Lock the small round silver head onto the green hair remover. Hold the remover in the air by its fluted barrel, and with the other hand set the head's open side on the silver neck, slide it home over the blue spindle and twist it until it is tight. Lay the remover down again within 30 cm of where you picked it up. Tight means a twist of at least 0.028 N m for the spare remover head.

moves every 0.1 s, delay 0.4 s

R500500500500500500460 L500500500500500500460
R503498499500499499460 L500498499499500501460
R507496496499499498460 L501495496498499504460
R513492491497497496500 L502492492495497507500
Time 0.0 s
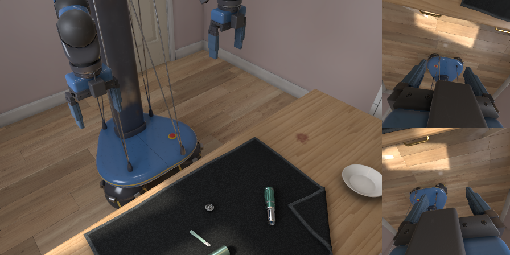C540 R446620403500600500422500437094e418577476 L531606463500600500423500437094e505572535

R521488487496496494500 L502488488493496511500
R528484483495495493460 L503485486492495514460
R532482480494493492465 L503483485492495515467
R534480479493493491500 L503482484492495516500
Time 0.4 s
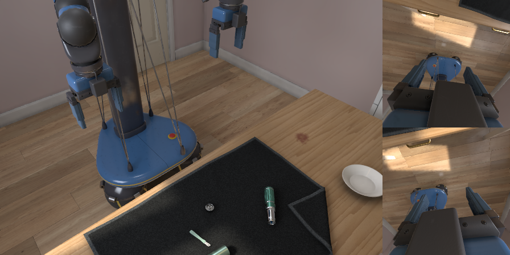C540 R448619401502600499423501436090e418576475 L532605462496600498423495436089e506572534

R534480479493493490500 L503483485493494516500
R533480479493493490500 L503482485494494516500
R533480479493493491500 L503482485495494517500
R534480479493493491500 L503482486496494517500
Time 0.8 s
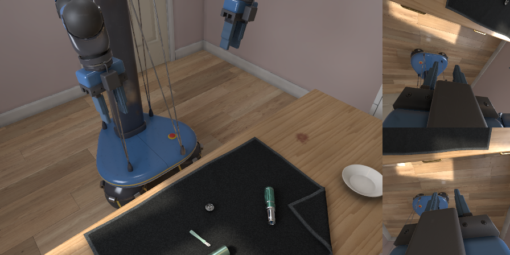C540 R460612393514599491430503429034e422574470 L533598456476596485432472432034e511569532

R534479479493493490500 L503482486497495517500
R534479479493493490500 L503482486497495518500
R534480479494493490500 L504481486497495518500
R533479480494493491500 L504481486498496518500
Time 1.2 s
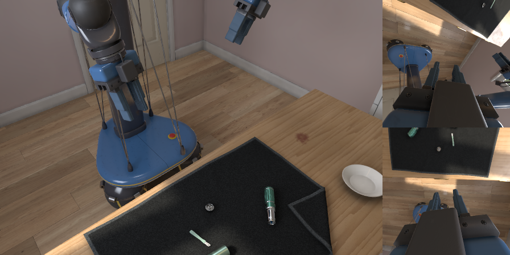C540 R475603384529594483439505421034e426570464 L534590449454585474448451430034e519565529

R533479480493493491500 L503481486498497518500
R534479480493493490500 L503481487498497518500
R533479480493493490500 L504481487498497518500
R531480481494494491500 L505481486498497518500
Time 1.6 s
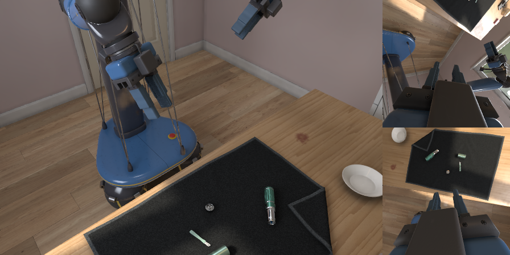C540 R491594374544587479448505415034e430565457 L536582443435569467469437429034e526559525

R528482483494494492500 L505481487498497517500
R521486487495495494500 L503485490498498513500
R513490492497497496500 L502490493499498509500
R507494496498499497500 L501494497500499505500
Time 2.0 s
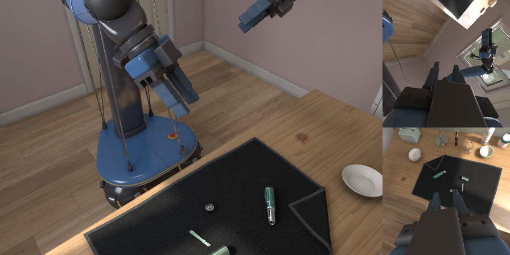C540 R505585365558578476458503409034e435557450 L537574436420548463491430430034e533552521

hold
R500499501500500500500
hold
hold
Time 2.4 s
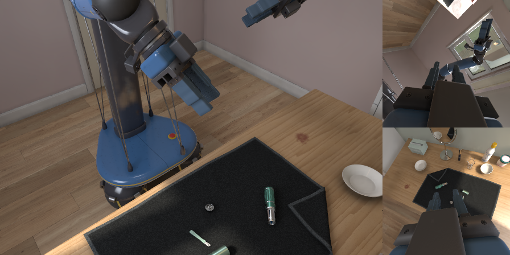C540 R514580360566571475464500407034e439551445 L539568432414532459506428431034e538545518

R499501500 L500501500
R499504500e500504500 L500504500e500505500
R500508500e500509500 L499508500e500510500
R500513500e500514500 L499513500e500515500
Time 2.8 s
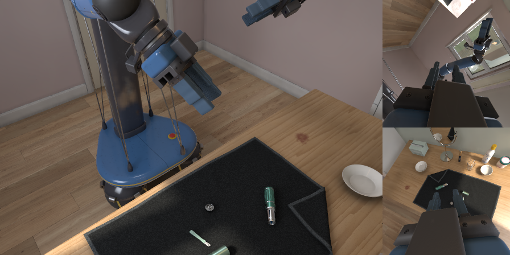C540 R514580360566571475464500407034e439550445 L539568432414531459507428431034e538544517

R500516500e500517500 L500516500e500518500
R500520500e500520500 L500520500e500520500
R500524500e500521500 L500524500e500520500
R500526500e499521501 L500526500e501520500
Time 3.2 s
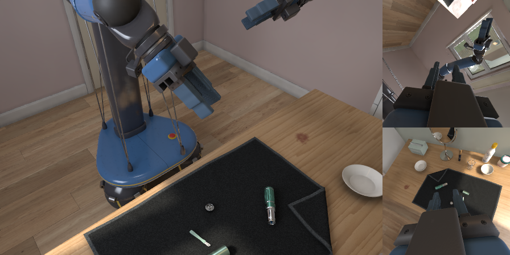C540 R514583360566571475464500407034e439552445 L539571432414531459506428431034e538546517

R500522500e500521500 L500522500e500520500
R499521500e500521500 L500521500e500521500
R499520501e500521500 L500520500e500521500
R500520501e500521500 L500520500e500521500
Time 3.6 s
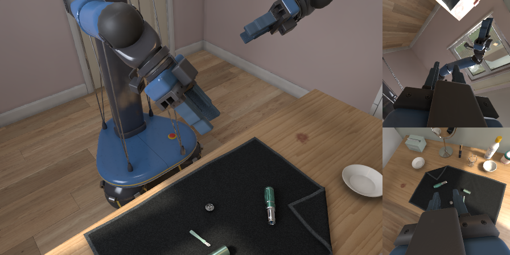C540 R514593360566571475464500407034e439561445 L539581432414531459507428431034e538554517

R500520500e500521500 L500520500e500521500
R500521500e500521500 L500521501e500522500
R500520500e500521500 L500520501e500522501
R500520500e500521500 L500520500e500521500
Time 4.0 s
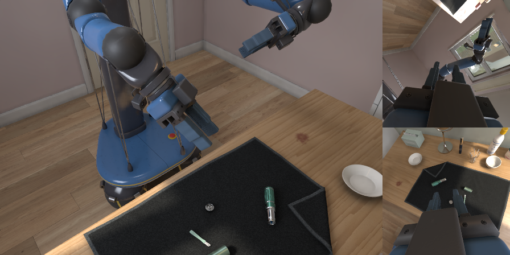C540 R514602360566571475464500407034e439570445 L539590432414531459507428431034e538563517

R500521500e500521500 L500521500e500521500
R500520500e500521500 L500520500e500522500
R500520501e500521500 L500520500e500522500
R500521501e500521500 L499521500e500521500
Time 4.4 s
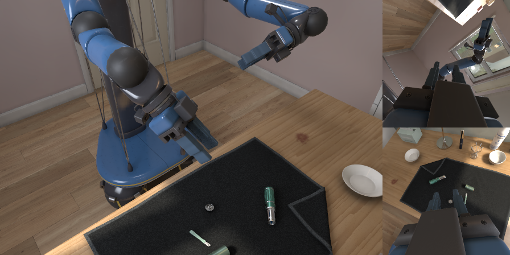C540 R514612360566571475464500407034e439580445 L539600432414531459506428431034e538573517

R499521500e500521500 L499522501e500521500
R499521500e500521500 L500521501e500521500
R500520500e500521500 L500520500e500521500
R500519500e500521500 L500519500e500521500
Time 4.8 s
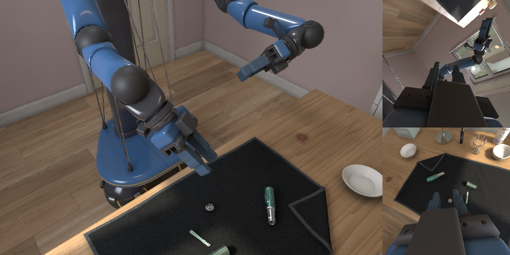C540 R514621360566571475464500407034e439589445 L539609432414531459507428431034e538582517

R500520500e500521500 L500520500e500521500
R500521500e500521500 L500522500e500521500
R500521501e500521500 L500522500e500521500
R500520501e500521500 L500520500e500521500
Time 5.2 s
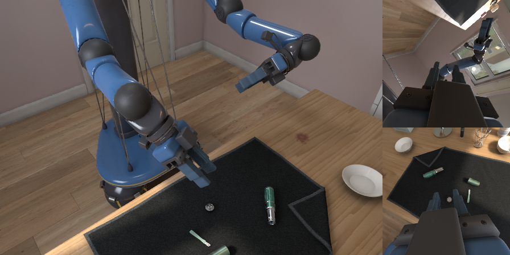C540 R514631360566571475464500407034e439599445 L539619432414531459506428431034e538592517

R500520500e500521500 L500519500e500521501
R500518500e500521500 L500517501e500522501
R500514500e500520499 L500514501e499522501
R500510500e500515499 L500511500e500516501
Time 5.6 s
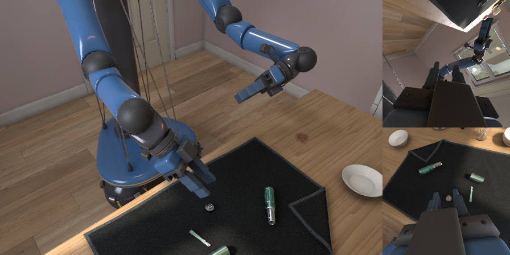C540 R514640360566571475464500407034e439608445 L539628432414531459507428431034e538601517

R499506500e500508500 L499506500e500508500
hold
hold
R500500501
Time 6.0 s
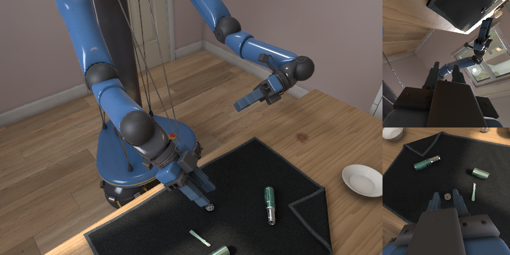C540 R514648360566571475464500407034e439617445 L539635432414531459506428431034e538611517

L500501500
hold
hold
hold
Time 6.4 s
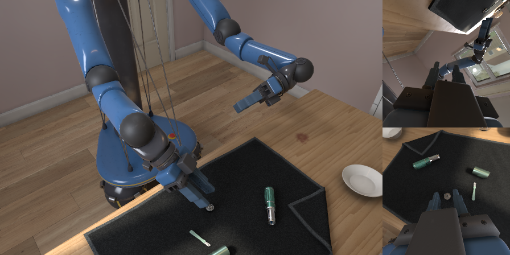C540 R514648360566571475464500407034e439619445 L539636432414531459506428431034e538613517

R500499500e500504499 L500499501e500506501
Re501508499 Le500511501
Re501510498 Le500513501
R500499500e501510498 L500499500e500513500
Re501512497 Le500515500
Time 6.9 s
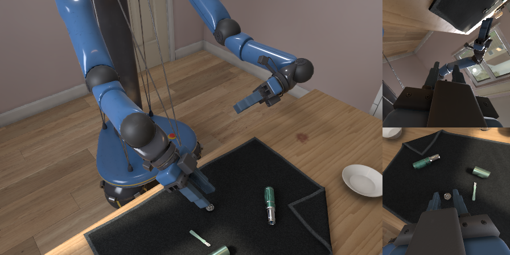C540 R514648360566571475464500407034e439619445 L539636432414531459506428431034e538613517

Re501514497 Le500517500
Re502515496 Le501518499
Re502515496 Le501518499
R500499500e502514496 Le501518499
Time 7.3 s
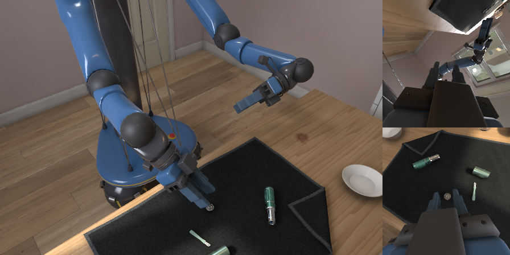C540 R514648360566571475464500407034e439623444 L539636432414531459506428431034e538618517

Re502514496 Le501517498
Re502514495 Le502516498
Re502513495 Le502516498
Re502512496 Le502515498
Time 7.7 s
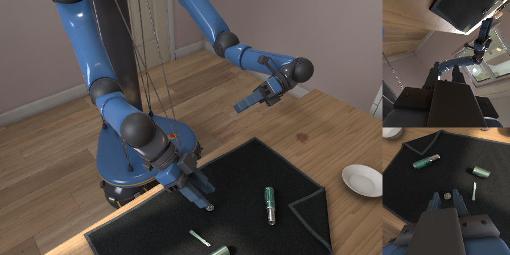C540 R514649360566571475464500407034e440630443 L539636432414532459506428431034e538626517

Re502511496 Le502513498
R500500500e502509497 L500500500e502511498
Re501507497 Le501509499
hold
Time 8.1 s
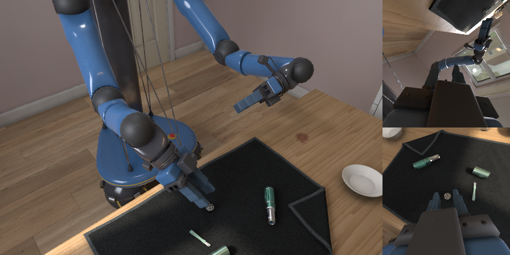C540 R514648360566571475464500407034e441636441 L539636432414532459506428431034e539633516

Re500504499 Le500505500
hold
hold
R500500500 L500500500
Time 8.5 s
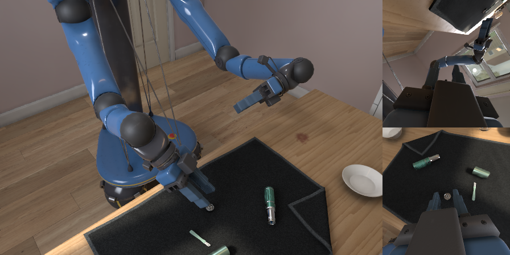C540 R514648360566571475464500407034e442640439 L539636432414531459506428431034e539638515

hold
hold
hold
R501502500
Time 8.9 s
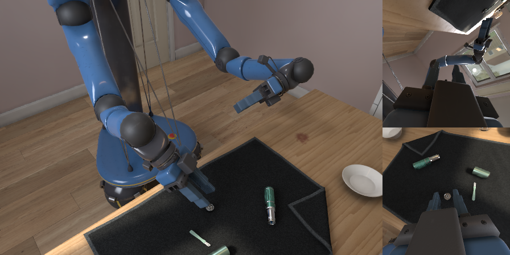C540 R514648360566571475464500407034e442641439 L539636432414531459507428431034e540639515

R502505500
R503508499
R505511499
R505513499
R505513499
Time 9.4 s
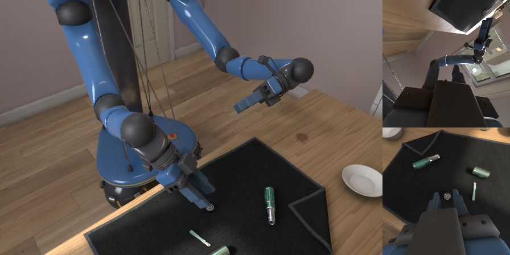C540 R514649360566571475464500407034e442641439 L539636432414531459506428431034e540639515

R504509499
R503506499
hold
hold
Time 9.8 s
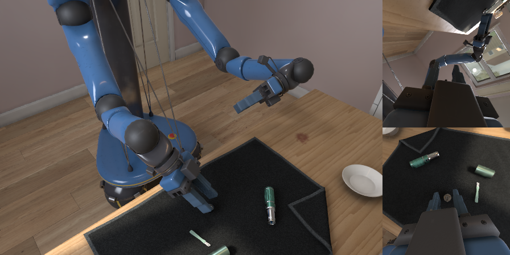C540 R516653359566571475464500407034e442641439 L539636432414531459506428431034e540639515

R500499501500500500490
R500500501500500500490
R500500500500500500490
hold
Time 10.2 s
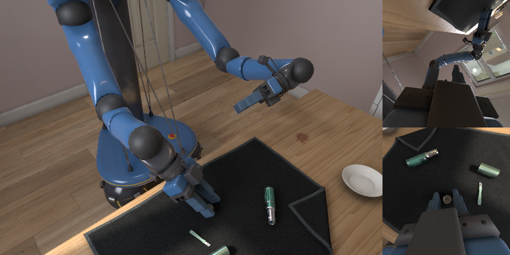C540 R517657358566571475464500407034e443642440 L539636432414531459506428431034e540639515

hold
hold
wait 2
R499500501500500500490
R499500501500500500490
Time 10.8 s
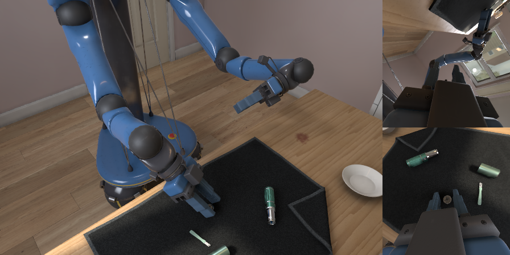C540 R518656359566571475464500407034e443641440 L539636432414531459506428431034e540639515

R500500500500500500490
R500499500500500500490
R500498500500500500490
R499493501500500499490 L500498499499499502500
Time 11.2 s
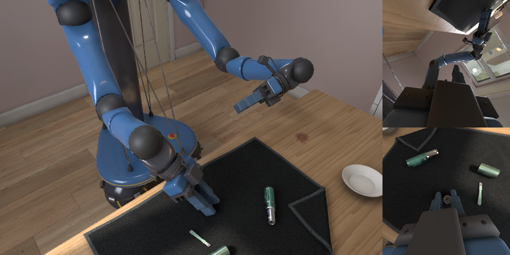C540 R517656359566571475464500407024e443642440 L539636432414531459506428431034e540639515

R499485503 L501496497499499504500
R501477508503500497500 L503493496500498507500
R504472513505500494500 L504489494500497510500
R507473519508500490500 L505488492499496512500
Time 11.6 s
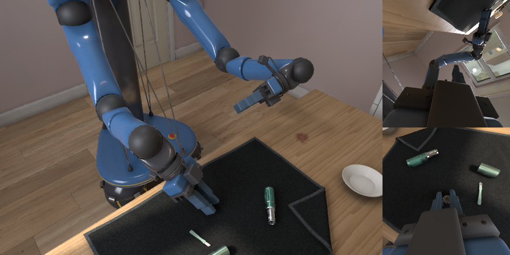C540 R517656359566571475464500407020e443642440 L539636432414531459506428431034e540639515

R509477523510500488500 L505486491499496513500
R510479524512500486500 L506486490499496514500
R511480525512499485500 L506486490499496514500
R511479524512500486500 L506486491499496514500
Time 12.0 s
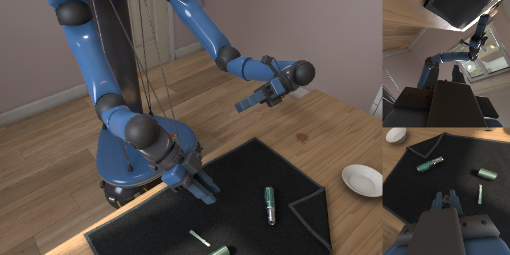C540 R518647362569568477464505407019e443641439 L540633430413522457516429431034e541638515

R511479525512500486500 L507485491499495514500
R511479525511500486500 L507485491499495514500
R511479524511500485500 L507486491499496515500
R510479523512500485500 L506486490499496514500
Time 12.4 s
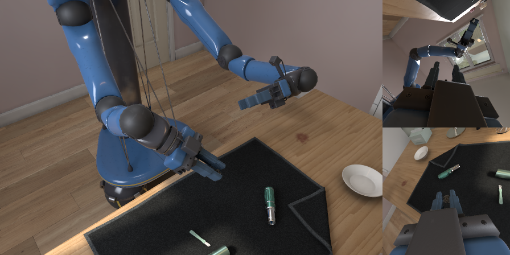C540 R522638372582556487467528410019e441644441 L542628426413503451535433434034e542636514

R510480524512500486500 L506487490499496513500
R510479524511500486500 L504488491499496512500
R510479524512500486500 L501488491499497510500
R509478523512500486500 L495490490499498506500
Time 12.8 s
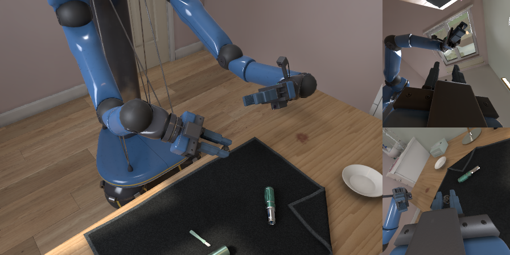C540 R527628383592538495475549417019e441649445 L545621422418484446553442437034e542636514

R509478522511500486500 L491492490499499503500
R508480522511500486500 L489493490500499502500
R507482520510500487500 L488493490
R506486515507500490500 L488494491500500500500
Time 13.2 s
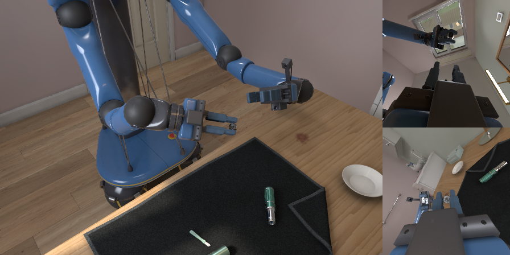C540 R532619394598518500488568428019e440654450 L547616417425469442565452441034e540636513

R504490510505500494500 L489495492
R501495505503500497500 L492497494
L495498496
R500500500
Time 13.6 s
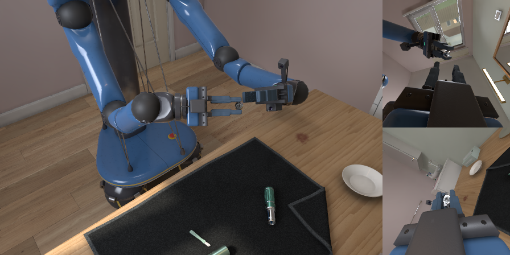C540 R536611403600497501503580440019e441659456 L543613413427466441568454442034e537637511

hold
L500499500
hold
hold
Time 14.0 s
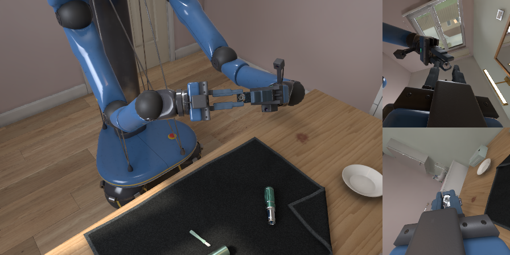C540 R537608406600491501508582444019e441660458 L539611410427466441568454442034e536636510

hold
L499499500
L498499499
L496498497
L495497496
L495497496
L495497496
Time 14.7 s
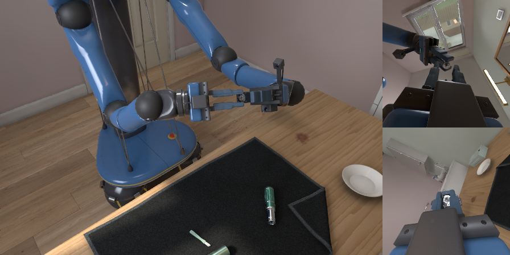C540 R537608405600491501508582444019e441660458 L539611410427466441568454442034e536636510

L495498497501500499500
L497498498
L499499500500500500500
hold
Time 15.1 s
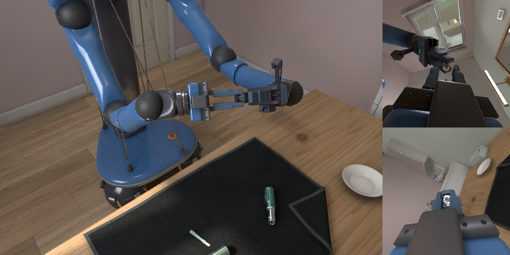C540 R537608405600491501508582444019e441660458 L537610408427466441568454442034e535635509

hold
L500499500500500500466
hold
hold
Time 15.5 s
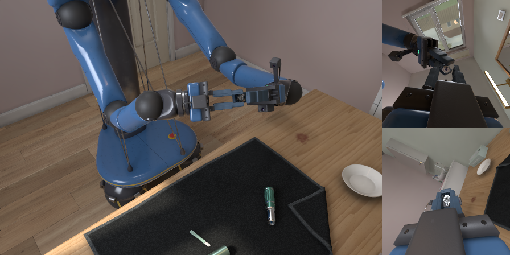C540 R537608405600491501508582444019e441660458 L536609407426467441567454442034e534635508

hold
hold
hold
hold
hold
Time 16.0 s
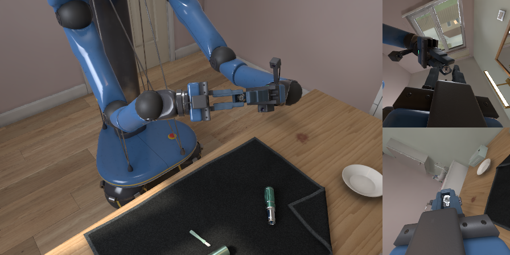C540 R537608405600491501508582444019e441660458 L536609407426467441567454442032e534635508

R500499500500500500516
hold
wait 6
L500500501
R496499497499501500500 L504501504
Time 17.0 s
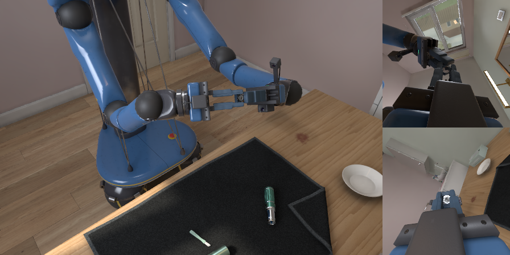C540 R537608405600491501508582444019e441660458 L536609407427467441567454442020e534635508

R493498492499502502500 L509503507
R493500488499503505500 L515507513
R496504485498505508516 L520509517500500499500
R503510485497508511500 L522510518499499497500
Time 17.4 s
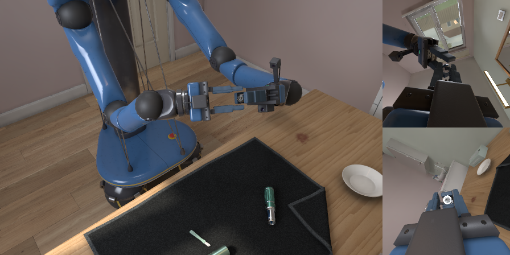C540 R537608405600491501508582444035e441660458 L536609407426467441567454442020e534635508

R508514486496509513500 L519509517498499494500
R510515487495510514500 L514508514497498491500
R510516487495510515500 L509505509497497488500
R509516487495510515500 L505504506497497487500
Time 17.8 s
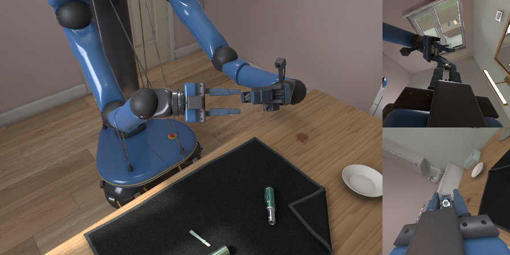C540 R534608400600498496499581442035e441659455 L542612413426467441567454442020e537637511

R508516486496510514500 L505504506496497486500
R509516487496510514500 L505504506496497486500
R509515487495511515500 L504503505497497485500
R509515487495511515500 L504504505497497485500
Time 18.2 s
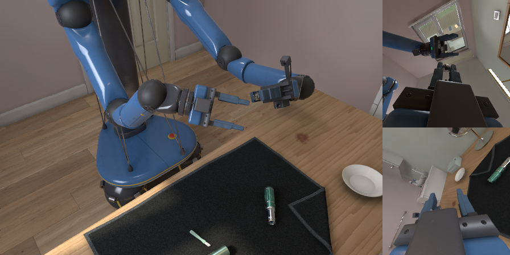C540 R538615394597518481474574438051e445656455 L549616418425475439562443446020e541637515

R508514487496510514500 L505504506496497486500
R507515487496510514500 L505503506496497486500
R507515487495510515500 L505503505496497486500
R508514487495510515500 L505504505496497486500
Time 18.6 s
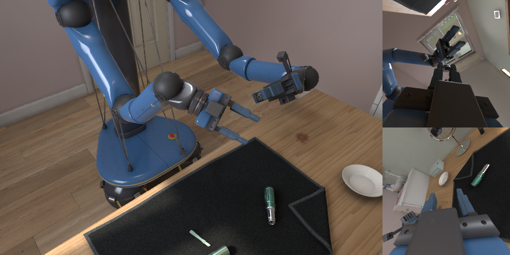C540 R542622388586537465449562440051e451652455 L551618421423488437550428453020e543637516

R507513487495511514500 L505504505496497486500
R507514488495511514500 L505503505497497486500
R507514488496510515500 L506503505497497485500
R506513488496510515500 L506503505496497485500
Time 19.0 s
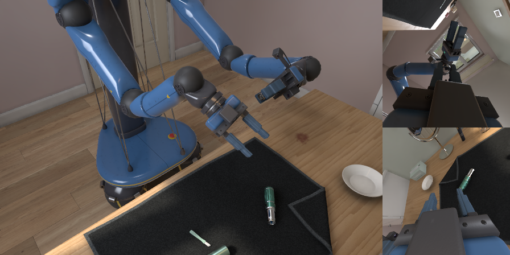C540 R546629382570551450429544446051e459647456 L553619423425500434535416460020e544639518

R506513488495510514500 L505503505496497486500
R506513489496509512500 L505504505496497486500
R505514490497507510500 L506504505497497486500
R504515492498504507500 L506503505497498487500
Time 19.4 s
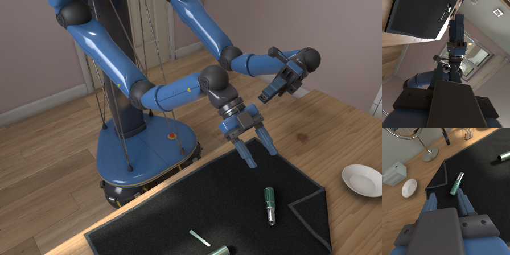C540 R549636376548561437413523456051e467639457 L556621425430513430517408466020e544641520

R502514494499502503500 L505502504497498489500
R501511496499501501500 L503501503498498492500
R500508498 L501500502499499495500
R500503499 L501500501499500497500
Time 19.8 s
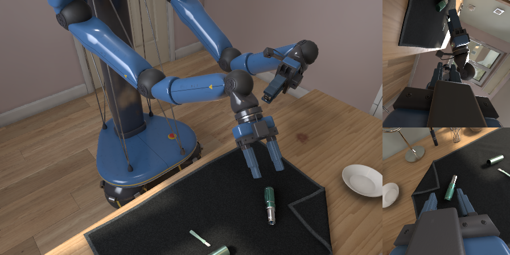C540 R552642371527564428406503467051e474628458 L558623427437523425498404472020e543643522

hold
hold
hold
hold
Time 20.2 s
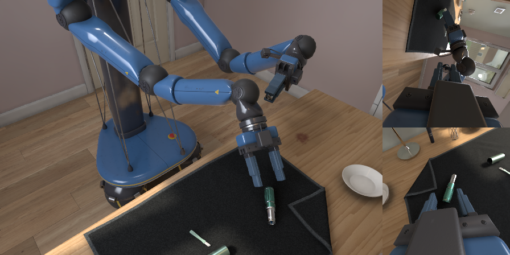C540 R552647369523564427405500469051e475626457 L560624429443528423486404475020e543645523

R500502499
R501505497
R501508495
R502511493
R502513492
R502513493501500500500
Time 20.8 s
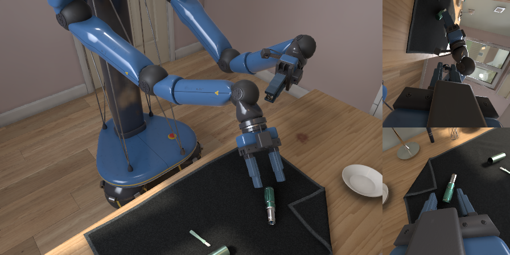C540 R552648369523564427405500469051e475626457 L560624429443528423485404476020e543644523

R501510495
R501505497
hold
R500500500
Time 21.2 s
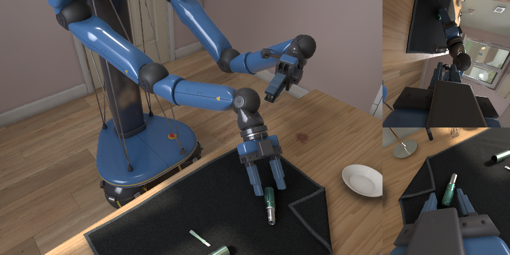C540 R553653366523564427405500469051e475623456 L560624429443528423485404476020e543644523

R500500500500500500460
R500500500500500500460
R500499500500500499460
hold
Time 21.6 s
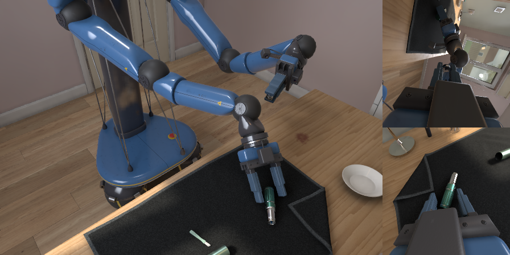C540 R554656364523565427405500469051e476620455 L560624429443528423485404476020e543644523

R500499500500500500464
hold
R500498501
R499492501 L499500500
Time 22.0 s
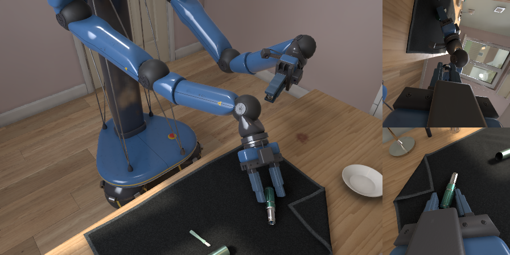C540 R554656364524565427405500469036e476620455 L560624429443528423485404476020e543644523

R498484502499499500500 L498500499
R496477504499496500500 L497499498
R494476506498493499500 L496499497
R493481508496488499500 L494499496
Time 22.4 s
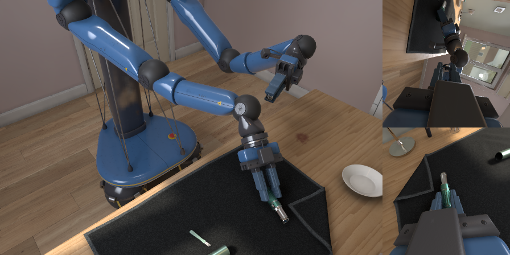C540 R554656364524565427405500469023e476620455 L560624429443528423485404475020e543644523

R491489509495485499500 L493500496
R490493509494483498500 L492500495
R491494510494482498500 L492500494
R491494510494482498500 L491500493
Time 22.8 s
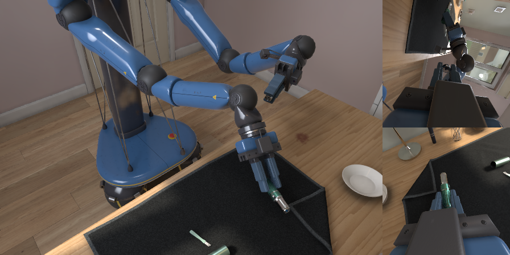C540 R552647366528563428407500464023e473626455 L559624428443528423485404476020e542645523

R491494510495482498500 L490500492
R491494511495482498500 L489500491
R491494511494482498500 L489500491
R490494511494482498500 L490500491
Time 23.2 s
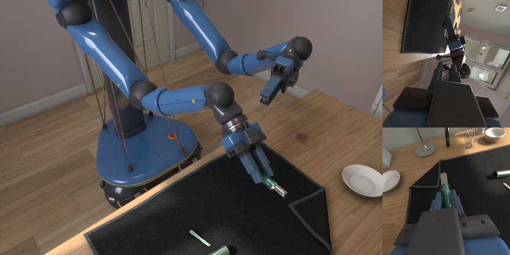C540 R548643370547557433419498441023e464642457 L556624425443528423485404475020e541645521

R490494512495481498500 L490501491
R490495512495481499500 L491501492
R489495512494482498500 L491501492
R489495512494482498500 L492501492
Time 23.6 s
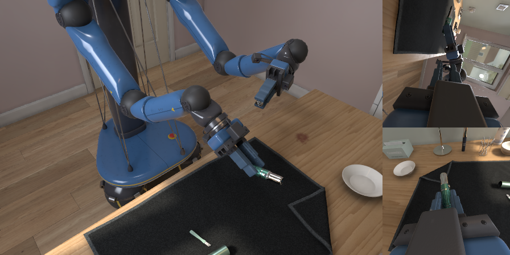C540 R544641375566550444438494422023e456650457 L551624422443528423485404475020e538645519

R489495512495482498500 L493501493
R489495513495482498500 L494501494
R489495513495482498500 L494502494
R489495513494481499500 L494502495
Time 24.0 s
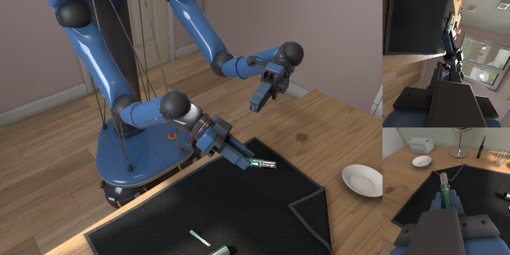C540 R540639380581544461462488408023e449654456 L547625418443528423485404475020e536645518

R488495513494481499500 L495501495
R488495513495482498500 L496501496
R488495513495482498500 L497501497
R487495513495482498500 L497501497
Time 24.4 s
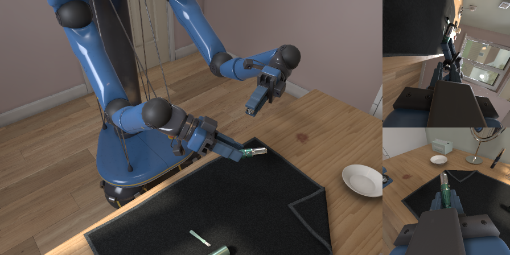C540 R535637386590539481488481403023e443655453 L544626415443528423485404475020e535645516

R487495512495482498500 L498500497
R488496512495482499500 L498500498
R488495511495484499500 L498500499
R491496509496488499500 L498500499
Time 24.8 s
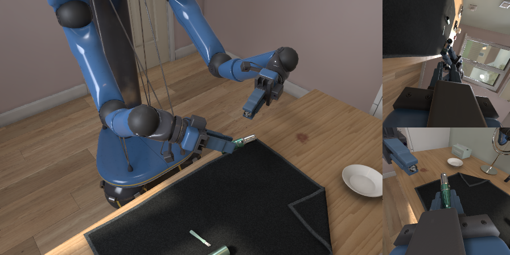C540 R530635392593536504515472405023e440654449 L542626413443528423485404476020e533645515

R494498506498492499500 L499500499
R497499503499496500500
L499500500
hold
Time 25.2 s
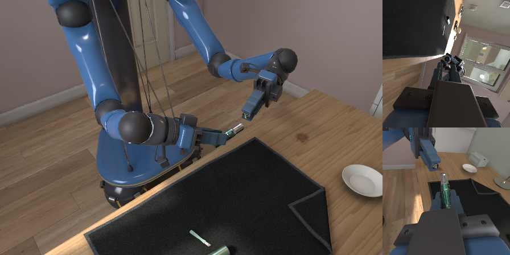C540 R524633397590536526538465415023e439650444 L542627412443528423485404475020e533645515

hold
hold
hold
hold
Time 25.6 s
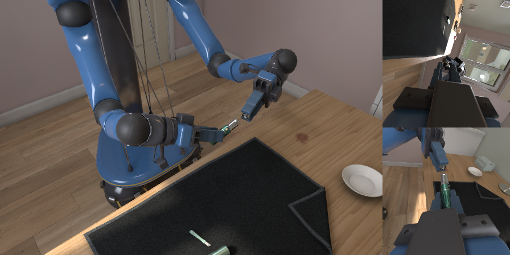C540 R523632399588536532545463419023e439648443 L541627411443528423485404475020e533645515

L496499499500499501500
L492500497
L490501496
L491502496
L493502496
L494501497
L496501498
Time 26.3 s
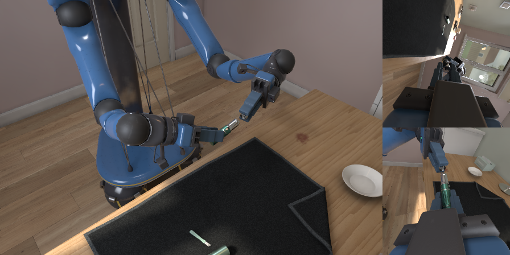C540 R523632399588536532544463419023e439648443 L539627411443528423486404475020e532646515

L498500499
R500499501500500499500 L500500498
R500499501
L500500497501500500500
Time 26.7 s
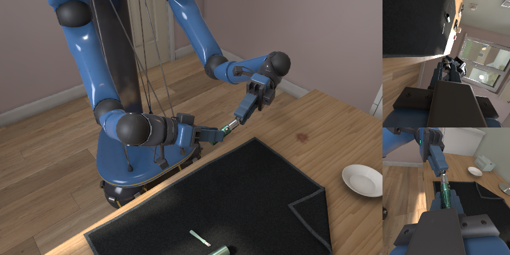C540 R523632399588536532544463419023e439648443 L536628409443528423486404475020e530647514

L501500497
L501501498501505501500
L500501499501510503500
L499500499502512503500
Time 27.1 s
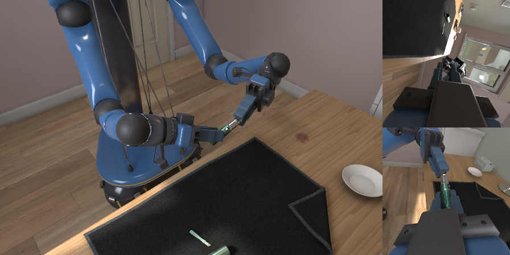C540 R523632399588535531544462419023e439649443 L536628408443528423486404475020e530646514

L499500499502513503500
L498500499502513504500
L497500499501512503500
L497499499501507502500
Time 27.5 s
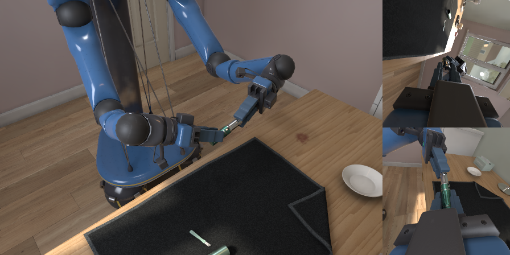C540 R523632398588535531543462418023e439649443 L536629407436528428487404475020e532642511

L497499500
L497500500500501500500
L497500500
hold
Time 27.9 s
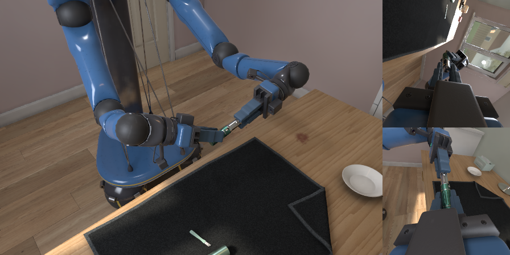C540 R523633398588536531544462418023e439649443 L535629407422526443487404475020e537628506

hold
L497500499488504491500
L498500499474508482500
L498500500465512476500
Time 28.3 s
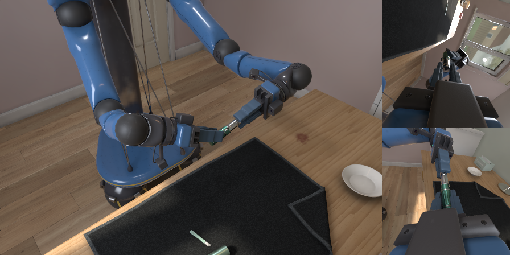C540 R522632398588535531544462418023e439649443 L535629407421526444487404475020e537627505

L498500500460513471500
L498500499458514469500
L498500499457515469500
L498500499457514469500
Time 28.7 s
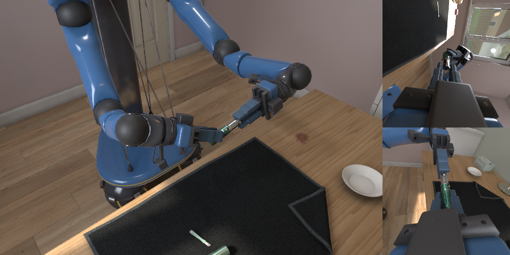C540 R522632398588535531544462418023e439649443 L535629407421525444469405501020e537627505

L498500500457514470500
L498500500458514470500
L498500499460513472500
L498500499466511476500
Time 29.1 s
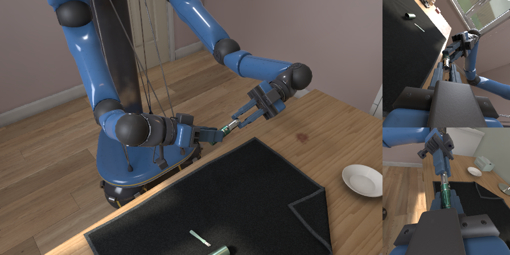C540 R522632398588535531544462418023e439649443 L535629407421526445441448561020e537626505

L498499500474508481500
L500499501485505489500
L502499502
L503499502
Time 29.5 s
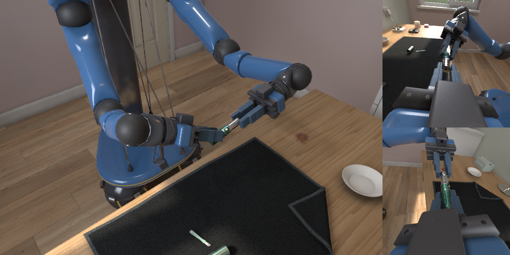C540 R523632399588535531544462419023e439649443 L535629407421526445448518583021e537626505

L503499503
hold
hold
hold
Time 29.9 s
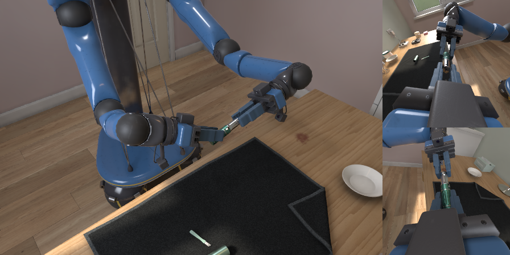C540 R523632399588535531544462419023e439649443 L535628407421526445457540581020e537626505

L500500500500500500500
hold
L500499501
hold
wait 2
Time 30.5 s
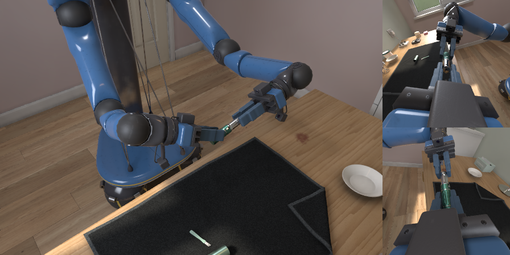C540 R523632399588535531544462419023e439649444 L535629407421526445457539581020e537626505

L500500500
hold
L500499501
L500499501
L500499501500500500516
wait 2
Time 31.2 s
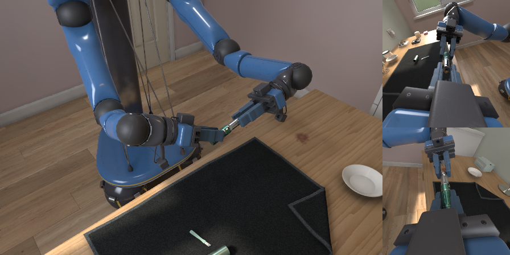C540 R523632399588535532544462419023e439649443 L535629407421526445457539581020e537626505

hold
hold
hold
L502499502
L508497506499500499500
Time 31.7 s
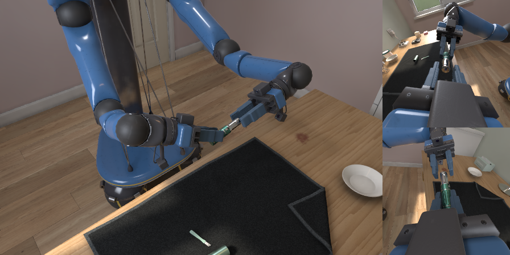C540 R523632399588535531544462418023e439649443 L535628407421526445456539581036e537626505

R501500499500501501500 L515495511
R505502496501502502500 L520493516
R510505492503504504500 L523492522
R515509487505507507500 L524494529
R520511482506510510500 L521497531
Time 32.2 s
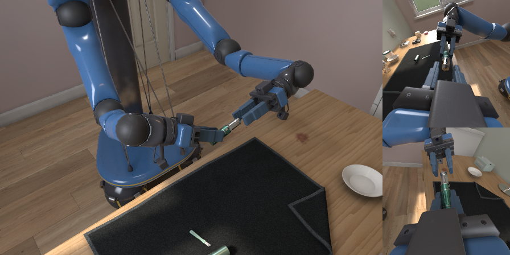C540 R523632399588535531544462418023e439649443 L538628409421526445457540581036e538627506

R523512480507511511500 L515497525
R523512479507512511500 L509498517
R523513478507512511500 L504499508
R523514478507512511500
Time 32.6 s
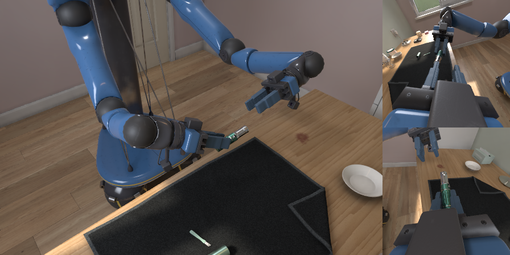C540 R528636394587541526540471413023e441646442 L548625420421526444457540581036e543628510

R523514478507512511500
R520515480506511511500
R515518485505508508500
R510520491503506505500
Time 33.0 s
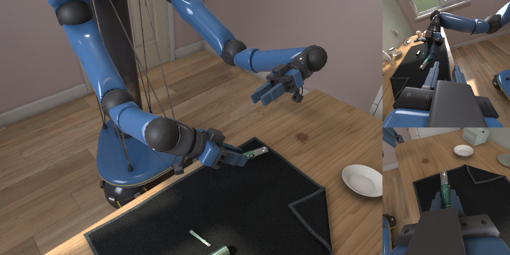C540 R538642384583553517528487405023e448637439 L551625426421526445457540581036e546632515

R504519495501503503500
R501515498
R500509500
R500505500
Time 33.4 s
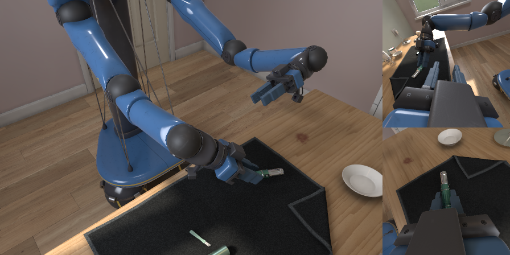C540 R546650377577563512516499401023e455622436 L552625426421526445457540581036e546632515

hold
hold
hold
R500500501500500500521
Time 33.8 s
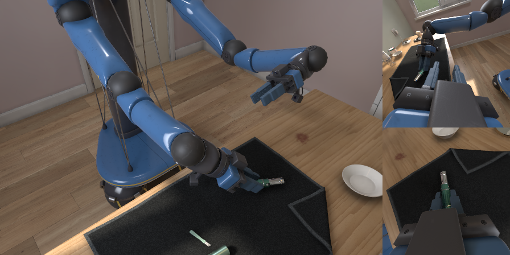C540 R547656376576564511514500401023e456619435 L551625426421526445457540581036e546631515

hold
hold
hold
hold
hold
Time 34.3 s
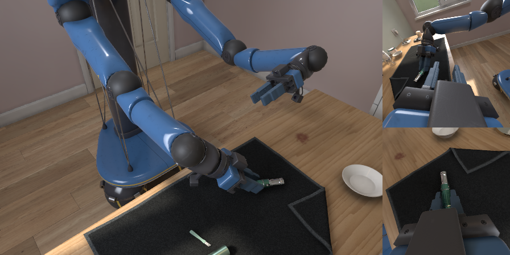C540 R547656376576564511514500401023e457618435 L551625426421526445457540581036e546631515

R499497500
R498491500
R496483499
R493473499
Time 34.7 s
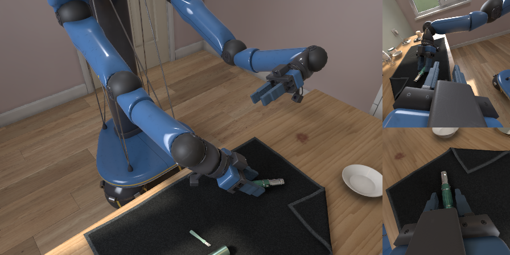C540 R547656376576564511514500401044e457619435 L551625426421526445457540581036e546631515

R491465499
R490463499
R491467499
R494476499
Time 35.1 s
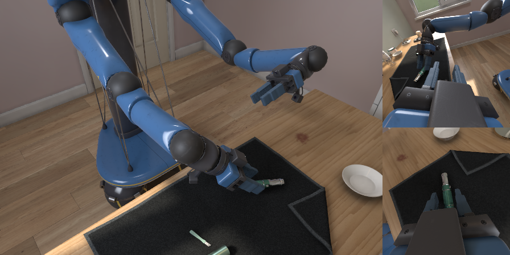C540 R546652376576564511514500401044e456619435 L551625426421526445457540581036e546631515

R496486500
R498494500
R500498500
hold
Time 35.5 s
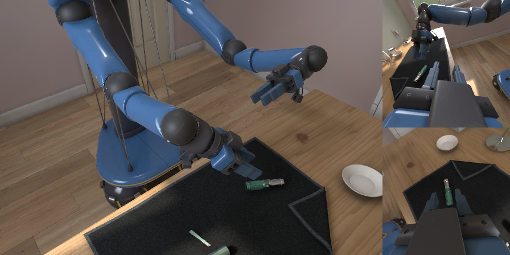C540 R542637375576564510514499401044e455618434 L551625426421526445457540581036e546631515

hold
hold
hold
hold
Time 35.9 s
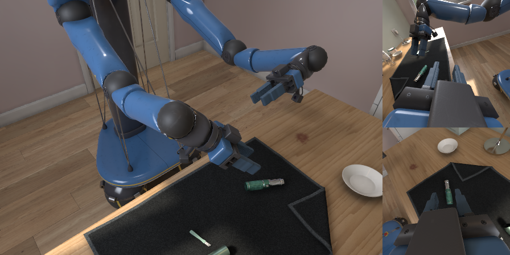C540 R541633375576564511514500401044e454617433 L551625426421526445457540581036e546631515

hold
hold
hold
hold
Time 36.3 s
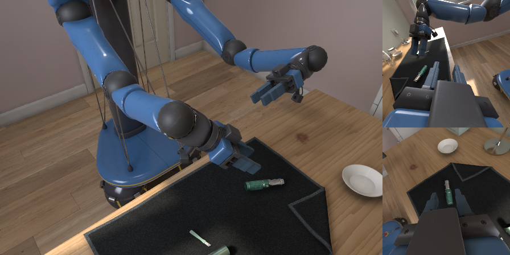C540 R541633375576564511514500401044e455617433 L551625426421526445457540581036e546631515

hold
hold
hold
hold
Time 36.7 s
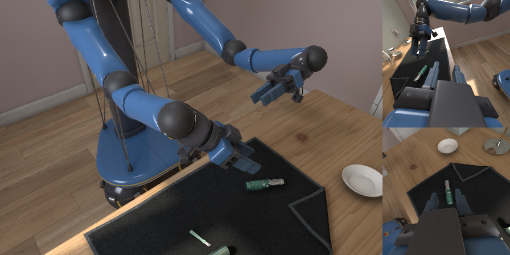C540 R541633375576564511514500401044e455617433 L551625426421526445457540581036e546631515

done
